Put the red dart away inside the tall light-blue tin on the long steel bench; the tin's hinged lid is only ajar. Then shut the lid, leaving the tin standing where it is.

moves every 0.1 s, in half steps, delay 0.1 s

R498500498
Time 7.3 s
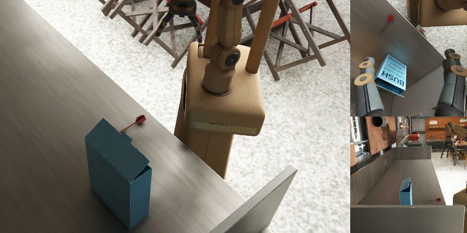C545 R517660495500600500600500494106t500437622i510562623m490562623e554635518

R495504489498496500500t500502500i500499500m500499500
R489510476496490501500t500508503i500494502m500494502
R484516466496486503500t500502500i500498500m500498500
R481520457491484505500t500503499i500496499m500496499
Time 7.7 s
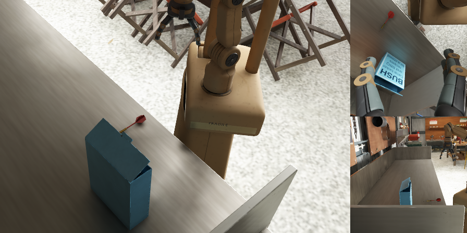C545 R516662491499600498600501501103t500441624i510559624m490559624e553635517

R480522449489480507500
R479524443487478508500t500503499i500497499m500497499
R477526441485476510500t500508500i500496500m500496500
R475526440484476512500t500504500i500494500m500494500
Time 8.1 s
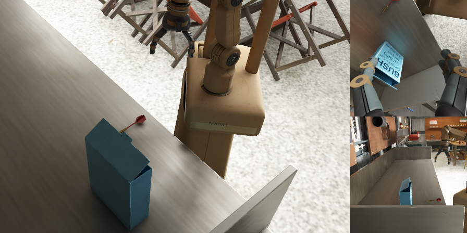C545 R512667481495599490599506515098t500443622i510556623m490556623e552635516

R475526440482474512500t500508500i500490500m500490500
R475526440482474514500t500508500i500495500m500495500
R475526440484476516500t500508500i500495500m500495500
R475526440484476516500t500507500i500494500m500494500
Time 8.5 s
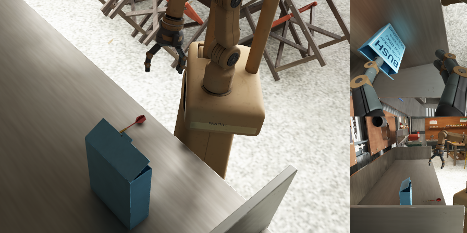C545 R506674466488596475592520534079t500454622i510548623m490548623e550636513

R475528440482476516500t500506500i500490500m500490500
R473528440482476518500t500506500i500495500m500495500
R475528440483476520500t500506500i500495500m500495500
R475528440483478520500t500506500i500494500m500494500
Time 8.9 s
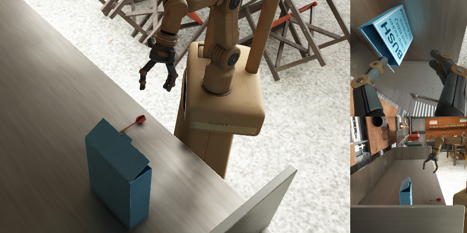C545 R501680453482590461581536546065t500461623i510540623m490540623e549636511

R475528440483478522500t500506500
R475528442485478522500t500506500i500495500m500495500
R475526442485478522500t500507500i500495500m500495500
R477526445485480522500t500504500i500494500m500494500
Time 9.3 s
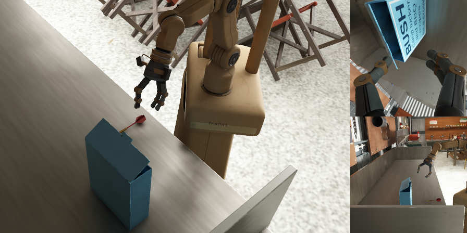C545 R495686440476582448566553554051t500468623i510534623m490534623e546638507

R478524451485484522500t500505500i500490500m500490500
R481520457487486521500t500505500i500495500m500495500
R484518464490488517500t500506500i500495500m500495500
R488514470492490513500t500506500i500495500m500495500
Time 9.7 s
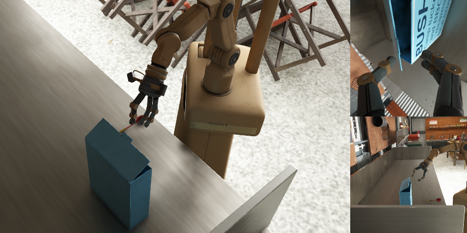C545 R491690430471573438551566555038t500474623i510527623m490527623e543639504

R492510481495494509500i500495500m500495500
Rt500504499i500498500m500498500
Rt500509498i500494499m500494499
Rt500501500i500498500m500498500
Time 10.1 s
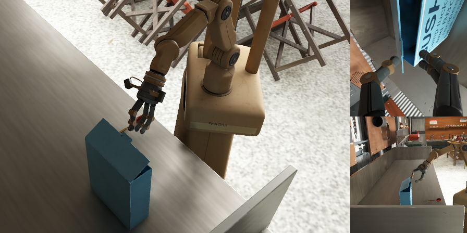C545 R491692428470571436547570554028t500480622i510522623m490522623e542640503

hold
hold
R496500498t500498500
hold
hold
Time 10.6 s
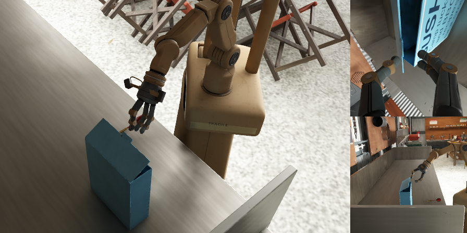C545 R490691428470571436547570554027t500479622i510521623m490521623e542640503

R497502496500498500500
R489506489498500504500
R480510481493502507500t500502500i500497500m500497500
R476514479t500503499i500498499m500498499
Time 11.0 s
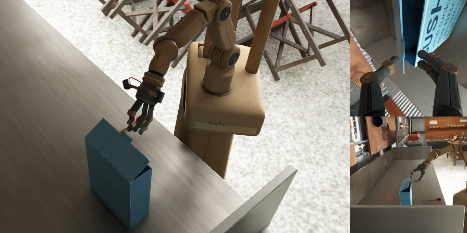C545 R489692426468569435546571553028t500479622i510521623m490521623e541641501

R476514479498500502500t500502500i500498500m500498500
R478514479
R482514482t500504499i500497499m500497499
Rt500501500i500499500m500499500
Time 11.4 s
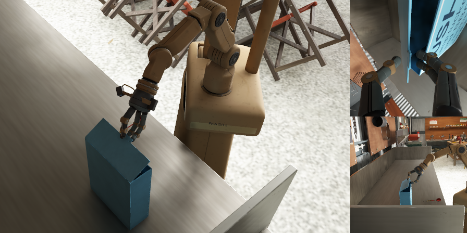C545 R484695422468567434545573552023t500481622i510518623m490518623e537644497

R496502498t500503500i500498500m500498500
Rt500500501
Rt500501500
R500500498t500505498i500496499m500496499
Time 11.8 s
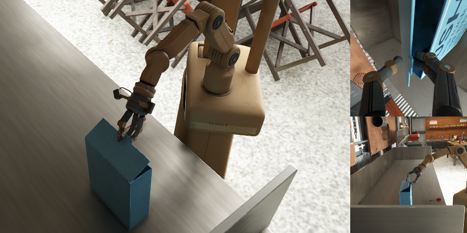C545 R483696421467567434545573552019t500483622i510516623m490516623e537645497

Rt500504500i500496500m500496500
hold
Rt500502501i500497501m500497501
Rt500504501i500496501m500496501
Rt500504500i500496500m500496500
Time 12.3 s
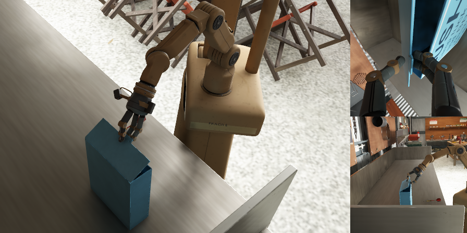C545 R483696421467567434545573552009t500488622i510512623m490512623e537645497

Rt500505500i500495500m500495500
Rt500505500i500494500m500494500
Rt500505500i500495500m500495500
R498498498t500501499i500499499m500499499
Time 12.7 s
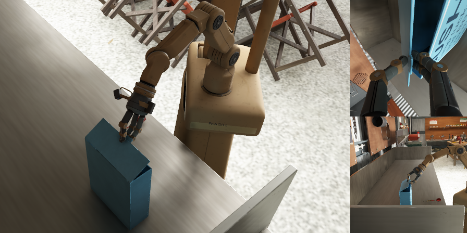C545 R483696421467567434545573552001t500492623i510508624m490508624e537645497

R493490493499504496500t500504498i500497498m500497498
R487480488495508493500t500507496i500494497m500495497
R484474486493508493500
R482474484493510491500m500494498
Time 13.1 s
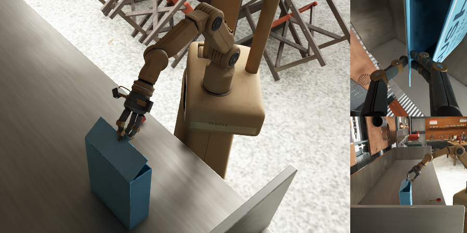C545 R482693420467567433549573548000t500493622i510507623m490507623e536645496

R480478481495512491500m500495498
R480480479497512494500
R484484482501508492500
R488490486505504491500
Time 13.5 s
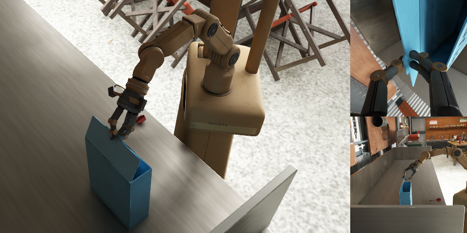C545 R477688415467568435558569542001t500492622i510507623m490507623e532650492

R491492491507500493500
R495494495507500493500t500506498i500496499m500497499
R496498498t500502500i500499500m500499500
Rt500499500i500501500m500501500
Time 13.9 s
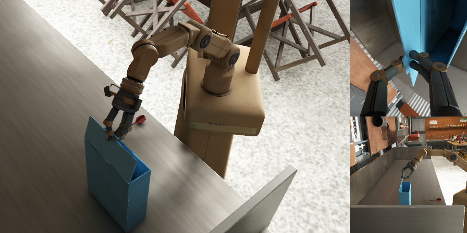C545 R476687414470573438562564545001t500492623i510507623m490507623e528656488

Rm500502500
Rt500498499i500502500m500502500
Rt500498499i500503500m500503500
Rt500494499i500506500m500506500
Rt500490499i500509500m500508500
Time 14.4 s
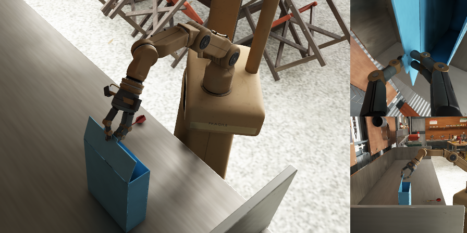C545 R476687414470573438562564545009t500488622i510511623m490511623e528656488

Rt500490499m500507500
Rt500494500
Rt500499500
Rt500502501
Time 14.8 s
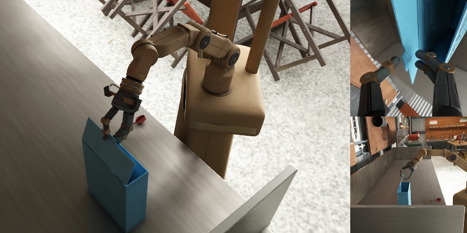C545 R476687414470572438562564545023t500480622i510518623m490517623e529656488

hold
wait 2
R505480507
R516462516t500498500i500502500m500503500
R532468534502498500500t500496500i500504500m500504500
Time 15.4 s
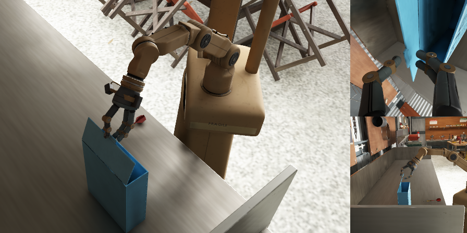C545 R478683416470572438562564545023t500481623i510518623m490518623e530653489

R544488552504494502500t500498500i500502500m500502500
R538520569511484505500t500494500i500506500m500506500
R525548578521476511500t500498500i500502500m500502500
R514560578525470511500t500494500i500506500m500506500
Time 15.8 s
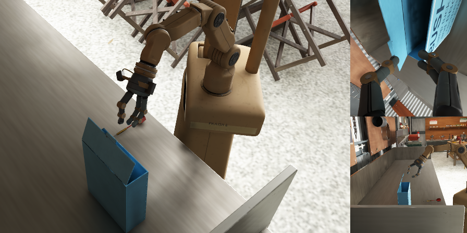C545 R485684428472575440555564553031t500476623i510522623m490522623e537644498

R512564580525468511500
R510564580525468511500m500504500
R508566578527466511500
R505568577527462511500
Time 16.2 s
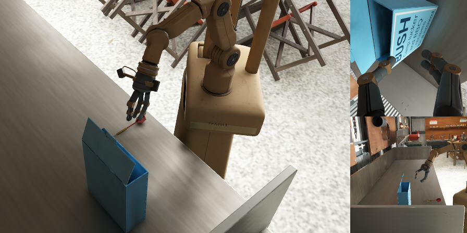C545 R488698446478582447534557575040t500472623i510527623m490527623e541639507

R501570577525462509500
R499570576525460509500
R499570574525458509500
R497570574525456507500
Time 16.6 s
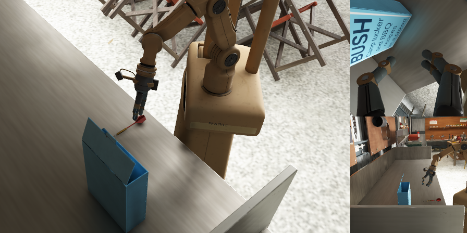C545 R489715465486590458501542591041t500472623i510527623m490527623e538639510

R497570574526452505500
R497572574526450505500
R495572574526450505500
R493572572522454503500
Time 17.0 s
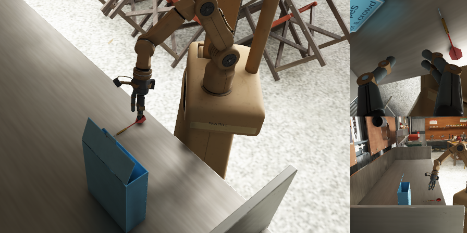C545 R489728480495595469470528591041t500472623i510527623m490527623e533642511

R491574571518458502500
R491572569516462500500
R490566563514466500500
R492552547510474501500
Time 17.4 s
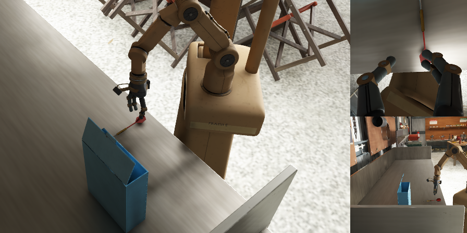C545 R488744495502598480443518581041t500472623i510527623m490527623e523648513

R494536532508482501500
R498518516
R500506504504498500500
hold
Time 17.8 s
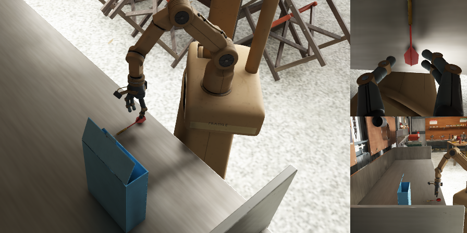C545 R487750502504599484435514575041t500472623i510527623m490527623e517653515

hold
R500516498500498500500
R500534496
R500538496
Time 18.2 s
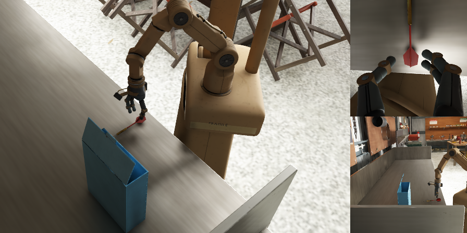C545 R487753502504599485434514574041t500472623i510527623m490527623e517653515

R502536496500498500500
R502532498
R500526498
R498514498
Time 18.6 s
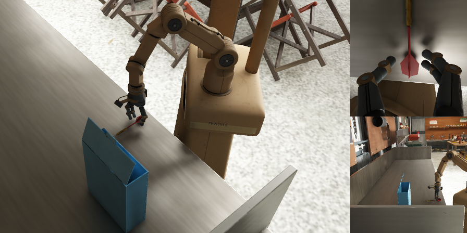C545 R487761501504599485433514573041t500472623i510527623m490527623e512659514

hold
R500500498
Rt500504500i500497500m500497500
Rt500506500i500494500m500495500
Rm500495500
Rt500506500i500494500m500495500
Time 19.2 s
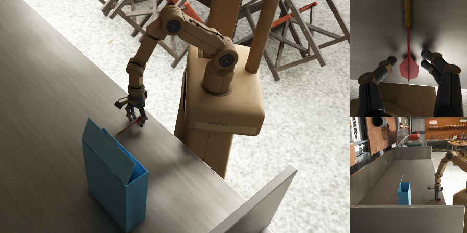C545 R487762501504599485433514573034t500476623i510524623m490524623e512660514

Rt500506500i500494500m500495500
Rt500506500i500494500m500495500
Rt500506500i500494500m500495500
Rt500506500i500494500m500495500
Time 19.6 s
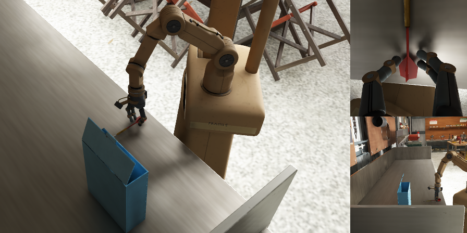C545 R487762501504599485433514573021t500482623i510517623m490519623e512660514

Rt500506500i500494500m500495500
Rt500506500i500494500m500495500
Rt500506500i500494500m500495500
Rt500506500i500494500m500495500
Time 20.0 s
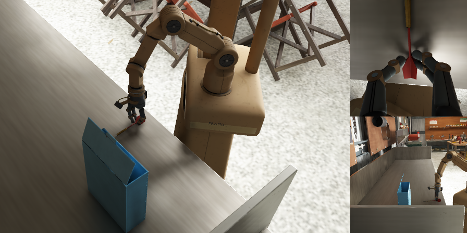C545 R487762501504599485433514573009t500489623i510511624m490514623e512660514

Rt500501499i500494499m500500499
Rt500504498i500498499m500497499
Rt500507497i500497498m500495498
Rm500494498
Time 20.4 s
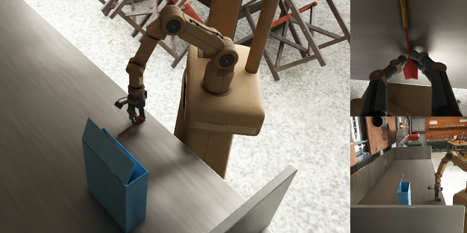C545 R487762501504599485433514573005t500490623i510507623m490513623e512660514

hold
hold
R500482498t500505498i500499500m500495499
R500462498502500500500t500504498
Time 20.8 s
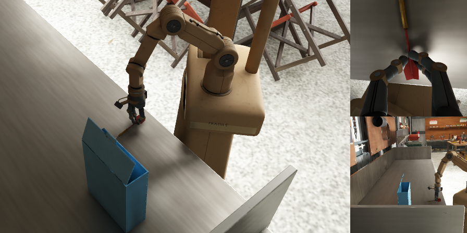C545 R487762501504599485433514573004t500492623i510506622m490514623e512660514

R500446498504500502500i500501500
R500434498505500505500t500503499
R500424496507502507500t500502499i500499499
R500418496509502507500i500499500
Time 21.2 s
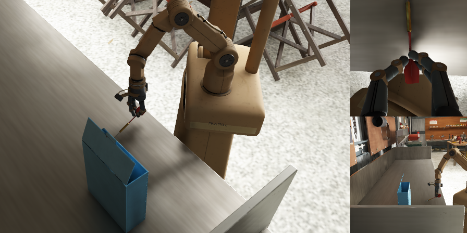C545 R487748501501599488433510574002t500493622i510506622m490513624e521649514

R500418498509500505500
R500422498507500505500t500502499m500498499
R500440498505500505500
R500460496504500502500t500500501i500499501m500499501
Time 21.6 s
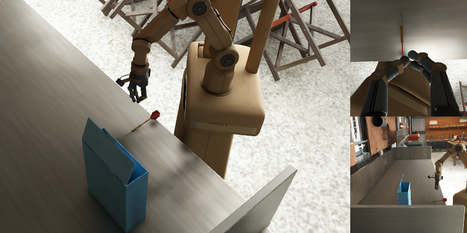C545 R487730501495600494434502575000t500495621i510506622m490509622e532641515

R499480496t500501501i500497501m500497501
R498494498502500500500
Rm500495500
Rt500502499i500497499m500498499
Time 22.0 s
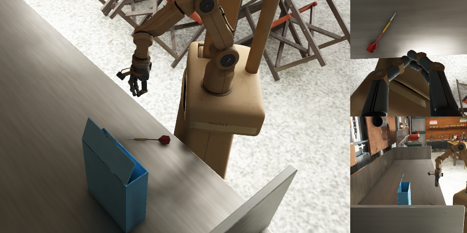C545 R487727501494600495434500575000t500495622i510504624m490507623e534641515

Rt500503499m500498499
hold
hold
R507508491500508498500
R516518482500516498500t500500499i500500499
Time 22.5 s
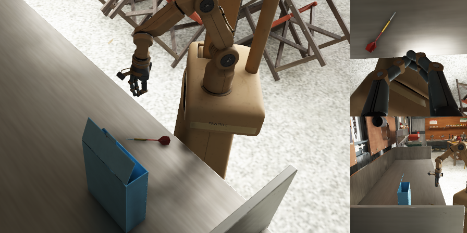C545 R488727501495600496435500576000t500496622i510503624m490505623e533641514

R526528473500524496500t500493500i500506499m500506500
R532534470501530494500t500496500i500503499m500502500
R534536466501534494500t500492500i500508500m500507500
R534538466501534494500t500497500i500504500m500503500
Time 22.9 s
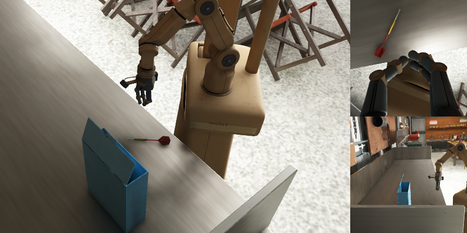C545 R495734495497600497453501589002t500491622i510507623m490508623e533642510

R532536468501534494500t500492500i500508500m500508500
R530534467501536494500t500497500i500504500m500503500
R530534469501536494500t500492500i500508500m500507500
R530534469501534494500t500497500i500504500m500503500
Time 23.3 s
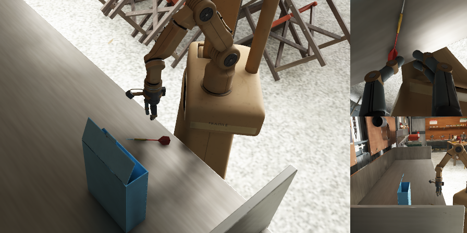C545 R502742488501600499479501598015t500485622i510514623m490514623e531644505

R532534468501532494500t500492500i500508500m500508500
R534536466503530494500t500489500i500511500m500511500
R528530471502524496500
R519522480500516498500
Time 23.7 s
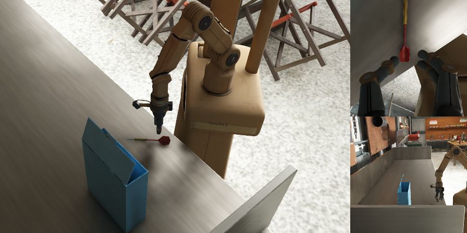C545 R509750481504600501501499600036t500474622i510524623m490524623e529648498

R509510491498508498500
R502502496
hold
hold
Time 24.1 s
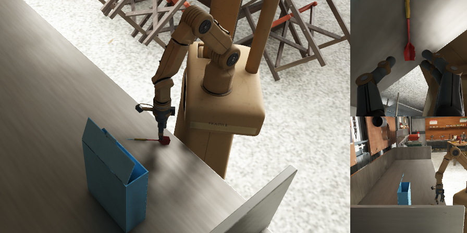C545 R510751480505600500504500600041t500472622i510527623m490527623e529649497

R498518500
R496534500
R496538498
R498536498
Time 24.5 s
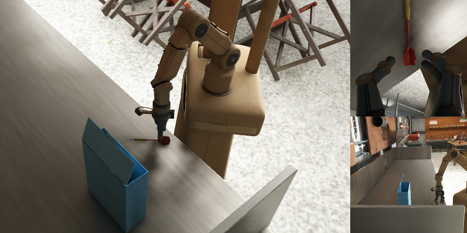C545 R510757480505600500504500600041t500472622i510527623m490527623e526653495

R500532500
R500526500
R498514500
R498504498
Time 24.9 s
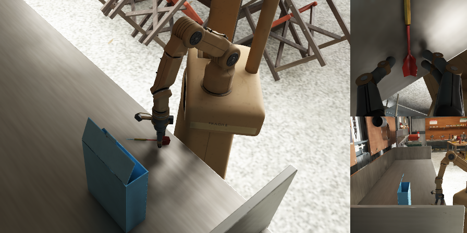C545 R510762480505600500504500600041t500472622i510527623m490527623e523656493

hold
Rt500502500i500498500m500498500
Rt500504500i500496500m500496500
Rt500504500i500496500m500496500
Rt500504500i500496500m500496500
Rt500504500i500496500m500496500
Rt500504500i500496500m500496500
Rt500504500i500496500m500496500
Rt500504500i500496500m500496500
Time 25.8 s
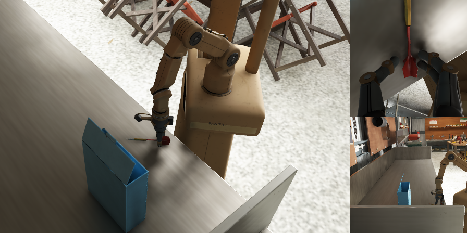C545 R510762480505600500504500600024t500480622i510519623m490519623e523657493

Rt500504500i500496500m500496500
Rt500504500i500496500m500496500
Rt500504500i500496500m500496500
Rt500504500i500496500m500496500
Rt500504500i500496500m500496500
Rt500504500i500496500m500496500
Rt500504500i500496500m500496500
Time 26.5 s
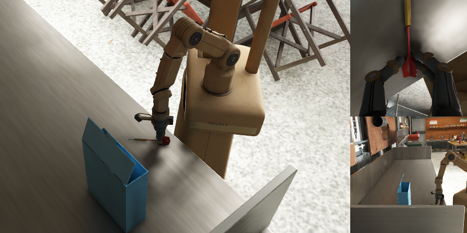C545 R510762480505600500504500600011t500487622i510512623m490512623e523657493

Rt500504500i500496500m500496500
Rt500504500i500496500m500495500
Rt500499500i500496500m500501500
Ri500496500m500501500
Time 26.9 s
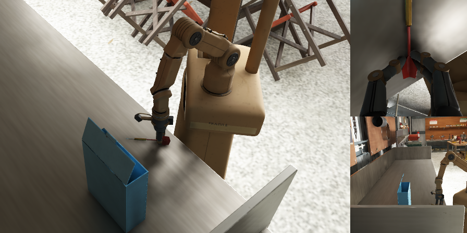C545 R510762480505600500504500600006t500489622i510509623m490510624e523657493

Rt500504499i500499500m500497499
Rt500507498i500499499m500495499
hold
Ri500498498m500495498
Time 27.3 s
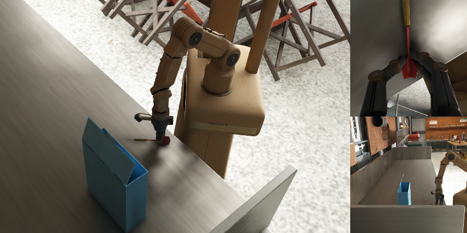C545 R510762480505600500504500600005t500490622i510509623m490510624e523657493

Ri500497499
hold
R500498500
R498480498t500504499
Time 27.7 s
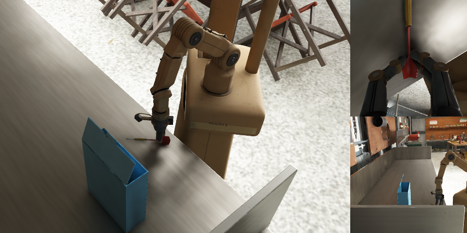C545 R510762480505600500504500600004t500490622i510508623m490510623e523656493

R497460496i500498499m500496499
R489440491501500504500t500503499
R482428484501500508500
R479422477501500508500
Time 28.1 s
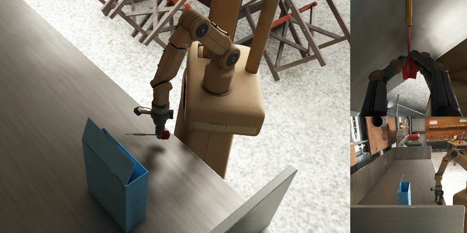C545 R508750478502600500504500600005t500490623i510509623m490510623e529649497

R475420475501500508500
R469424472501500508500m500497499
R467430470501500508500
R471444474499500508500
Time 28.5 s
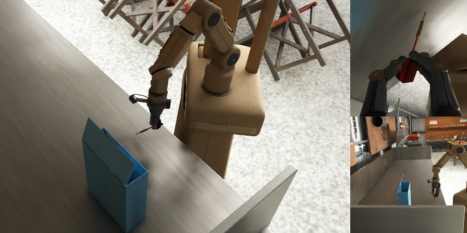C545 R502733473495600500504500600002t500491622i510507622m490509623e535644500

R478460481499500506500m500497499
R487478488
hold
hold
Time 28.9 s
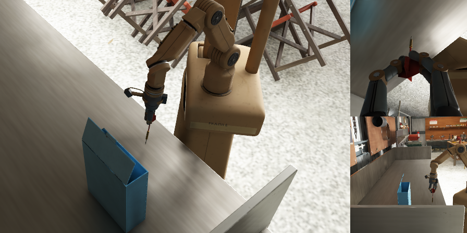C545 R499727470493600500504500600002t500492622i510507622m490509623e536643501

hold
R500488496500488500500t500502499
R501472494498472502500
R501456492498460504500
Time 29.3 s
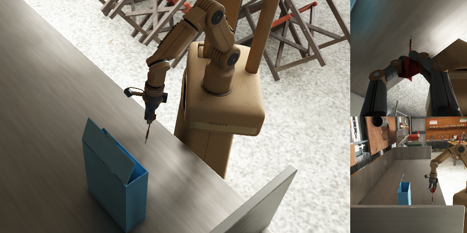C545 R499724470492600499494501600002t500492622i510507622m490509623e538642502

R503446490498452504500
R503444488496446503500
R501444488496444503500
R499446488498444504500
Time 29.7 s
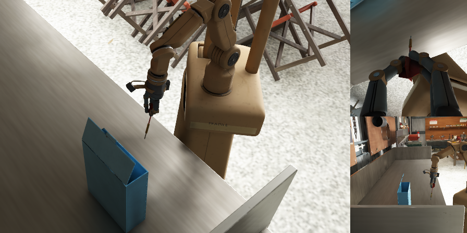C545 R500712467491599492456503590002t500492622i510507622m490509623e542639506

R500450486497444506500
R500452484497444508500
R500452484497444508500
R498456484497444510500
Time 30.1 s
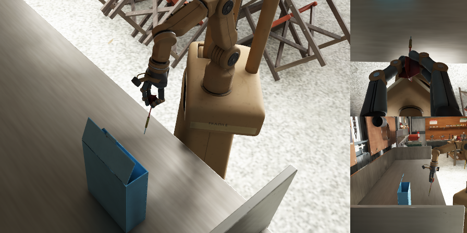C545 R500701464490599486422501563002t500492622i510507622m490509623e544638508

R496458483497444510500
R496460483497444510500
R496462481499446512500
R496464481498446514500
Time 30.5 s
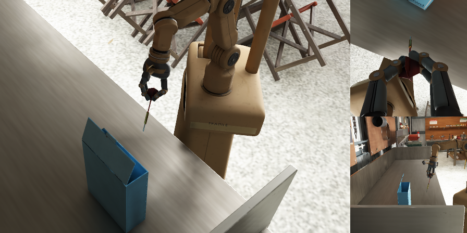C545 R499691461489597480403494525002t500492622i510507622m490509623e545638508

R495466479496446514500
R493468479496446514500
R493470479498446516500
R493472479498446518500
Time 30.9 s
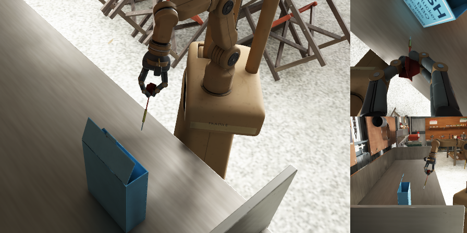C545 R498684456488596473403483485002t500492622i510507622m490509623e544638507

R493474477498446518500
R491476475498446518500
R491478475500448520500
R489480474500448520500
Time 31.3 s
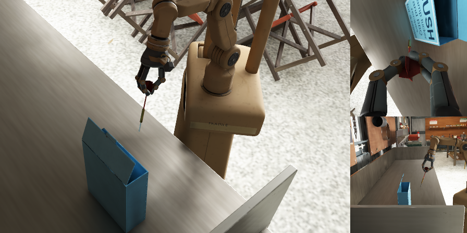C545 R497678451487594467420470448002t500492622i510507622m490509623e542639505

R489482474498448520500
R489484474497448522500
R489486472499448524500
R487488472499448524500
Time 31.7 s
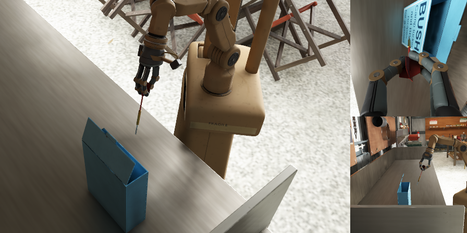C545 R495675446486591461453459422002t500492622i510507622m490509623e539641502

R485490472499450524500
R486494470499450526500
R486496468499450526500m500496498
R486496468499450526500
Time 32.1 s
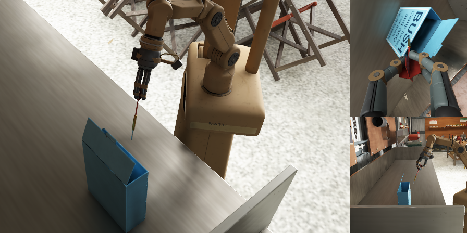C545 R492673439485588455494454411002t500492622i510507622m490509623e535645498

R484498470499450528500
R482500468498452530500
R482504468498454530500
R484506468501456528500
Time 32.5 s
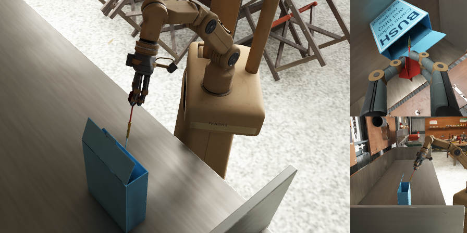C545 R488673433484585449536457417002t500492622i510507622m490509623e532649495

R484504470501458528500
R485504476499466522500
R490502483498478514500
R495500491499490508500
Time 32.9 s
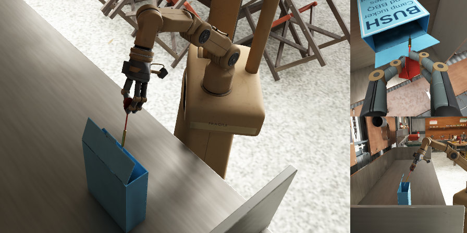C545 R486674427484582445562465430002t500492622i510507622m490509623e528654491

hold
hold
hold
R493520493
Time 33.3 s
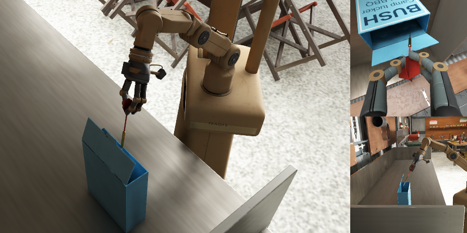C545 R486674427484582445564466431002t500492622i510507622m490509623e528654491

R486542486
R480558483t500501500
R476568481
R478568479m500497499
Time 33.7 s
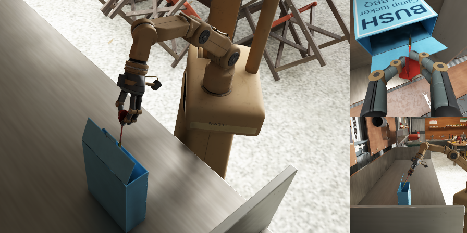C545 R483684424484582445564466431002t500491622i510507622m490509623e528654491

R478564479
R480560481
R480556481
R480550481500500500500
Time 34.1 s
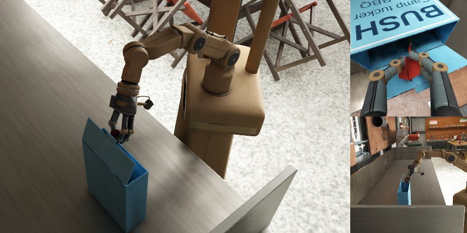C545 R477700420484582445564466431002t500491622i510507622m490509623e524660488

R480546481
R482542484
R486540486
R489536489
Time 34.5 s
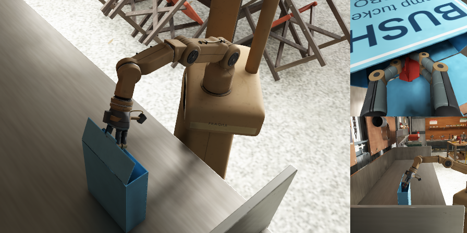C545 R474708417484582445564466431002t500491622i510507622m490509623e521667485

R491530493
R495518495
hold
hold
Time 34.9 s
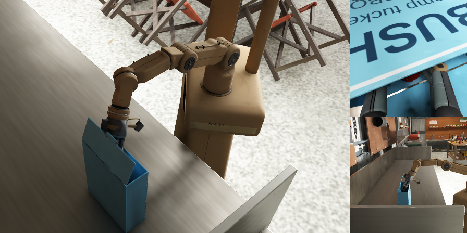C545 R473713415484582445564466431002t500491622i510507622m490509623e520673483

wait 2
Rm500498499
Rt500501500m500499500
Rt500499500i500501500m500501500
Rt500498500i500502500m500501500
Rt500497500i500503500m500502500
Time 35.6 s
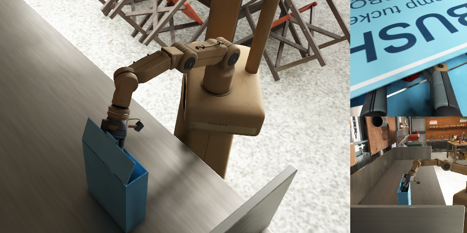C545 R473713415484582445564466431004t500490622i510507622m490510623e520672483

Rt500497500i500503500m500503500
Rt500494500i500506501m500506500
Rt500489500i500512501m500511500
Rt500488500i500513501m500511500
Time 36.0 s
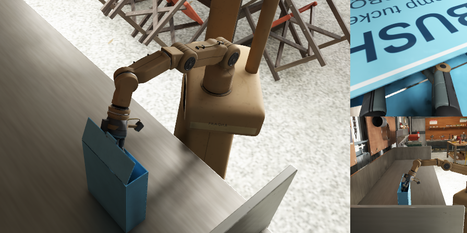C545 R473713415484582445564466431016t500484622i510513623m490516623e520672483

hold
Rt500496500
hold
hold
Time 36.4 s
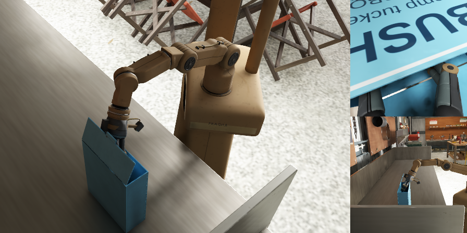C545 R473713415484582445564466431033t500476622i510523623m490524623e520672483

hold
hold
hold
hold
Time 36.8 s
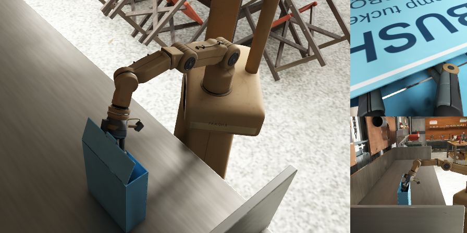C545 R473713415484582445564466431033t500476622i510523623m490524623e520672483

hold
R503480510
R505458523
R508440531
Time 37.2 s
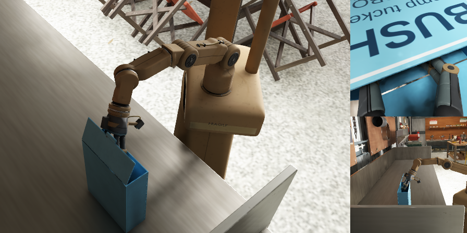C545 R473709418484582445564466431033t500476622i510523623m490524623e521667485

R506430535503500504500
R496430536510500515500
R486436534515502526500
R482442528512504532500
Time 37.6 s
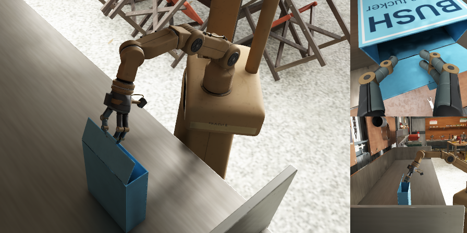C545 R473695425477583448566474429034t500476622i510523623m490524623e524660489

R483448520508504533500
R489456509500504532500
R490464497492502533500
R486470486490502531500
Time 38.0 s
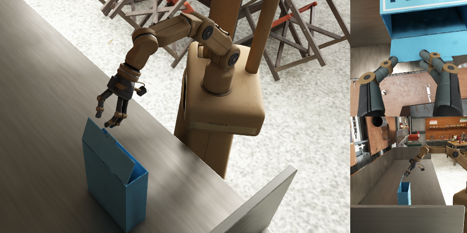C545 R469685428456576452568493427034t500476622i510523623m490524623e530651492

R479476475491502527500
R463494461494500517500
R455514456497500506500
R476528479502500498500
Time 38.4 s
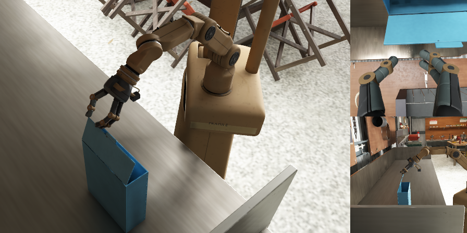C545 R462682421444565448568500427034t500476622i510523623m490524623e529655489

R505536507505500493500
R520530519509500489500
R520524519514500486500
R516524514514500486500
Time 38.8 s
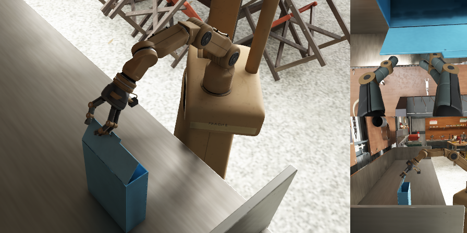C545 R465688424449572453568500427034t500476622i510523623m490524623e529654489

R513526510514500484500
R511530509516500484500
R509532509514500486500
R505532505509500489500
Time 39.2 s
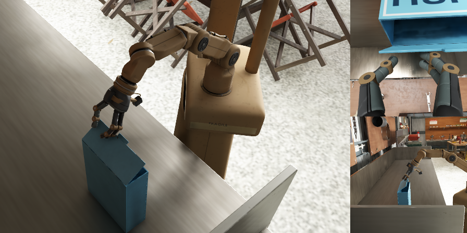C545 R467695426458582461568500427034t500476622i510523623m490524623e527659487

R504528502507500493500
R502524502505500495500
R502520502
R500512500
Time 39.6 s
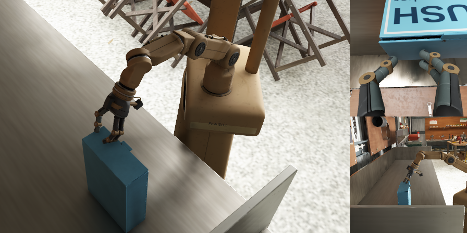C545 R468700427461585464568500427033t500476622i510523623m490524623e526660486

hold
hold
R500488500t500498500i500503501m500502500
R503470504i500504501
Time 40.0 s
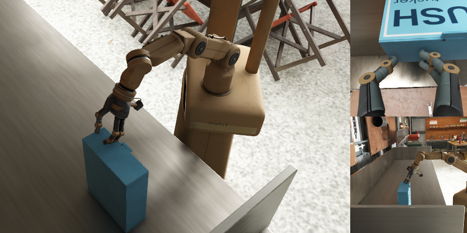C545 R468699427462585464568499427034t500475622i510524623m490524623e526660486

R512452516t500493500i500508500m500507500
R521444529t500498500i500502500m500502500
R526446535t500494500i500505500m500506500
R526452533t500498500i500501500m500502500
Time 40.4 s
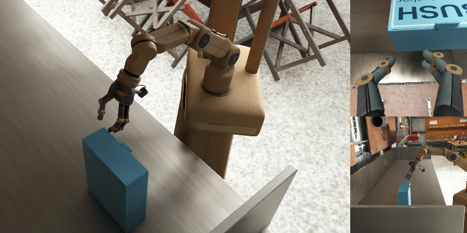C545 R472690431461585464568500427043t500471623i510529624m490528624e528655489

R521462527t500493500i500507500m500507500
R512476518t500489500i500511500m500511500
R505488509
hold
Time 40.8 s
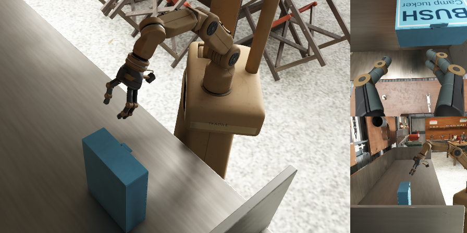C545 R476682437461585464568500427059t500463623i510536624m490536624e533648494

hold
hold
hold
hold
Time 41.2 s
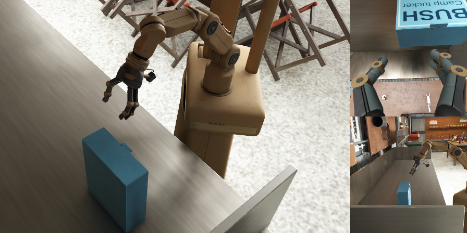C545 R476682437461585464568500427067t500459623i510540624m490540624e533648494

hold
hold
hold
hold
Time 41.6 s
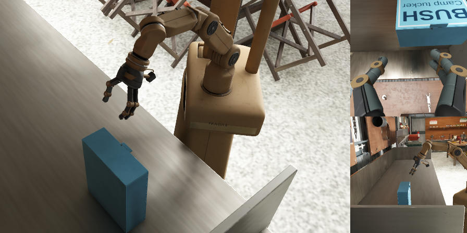C545 R476682437461585464568500427067t500459623i510540624m490540624e533648494

done
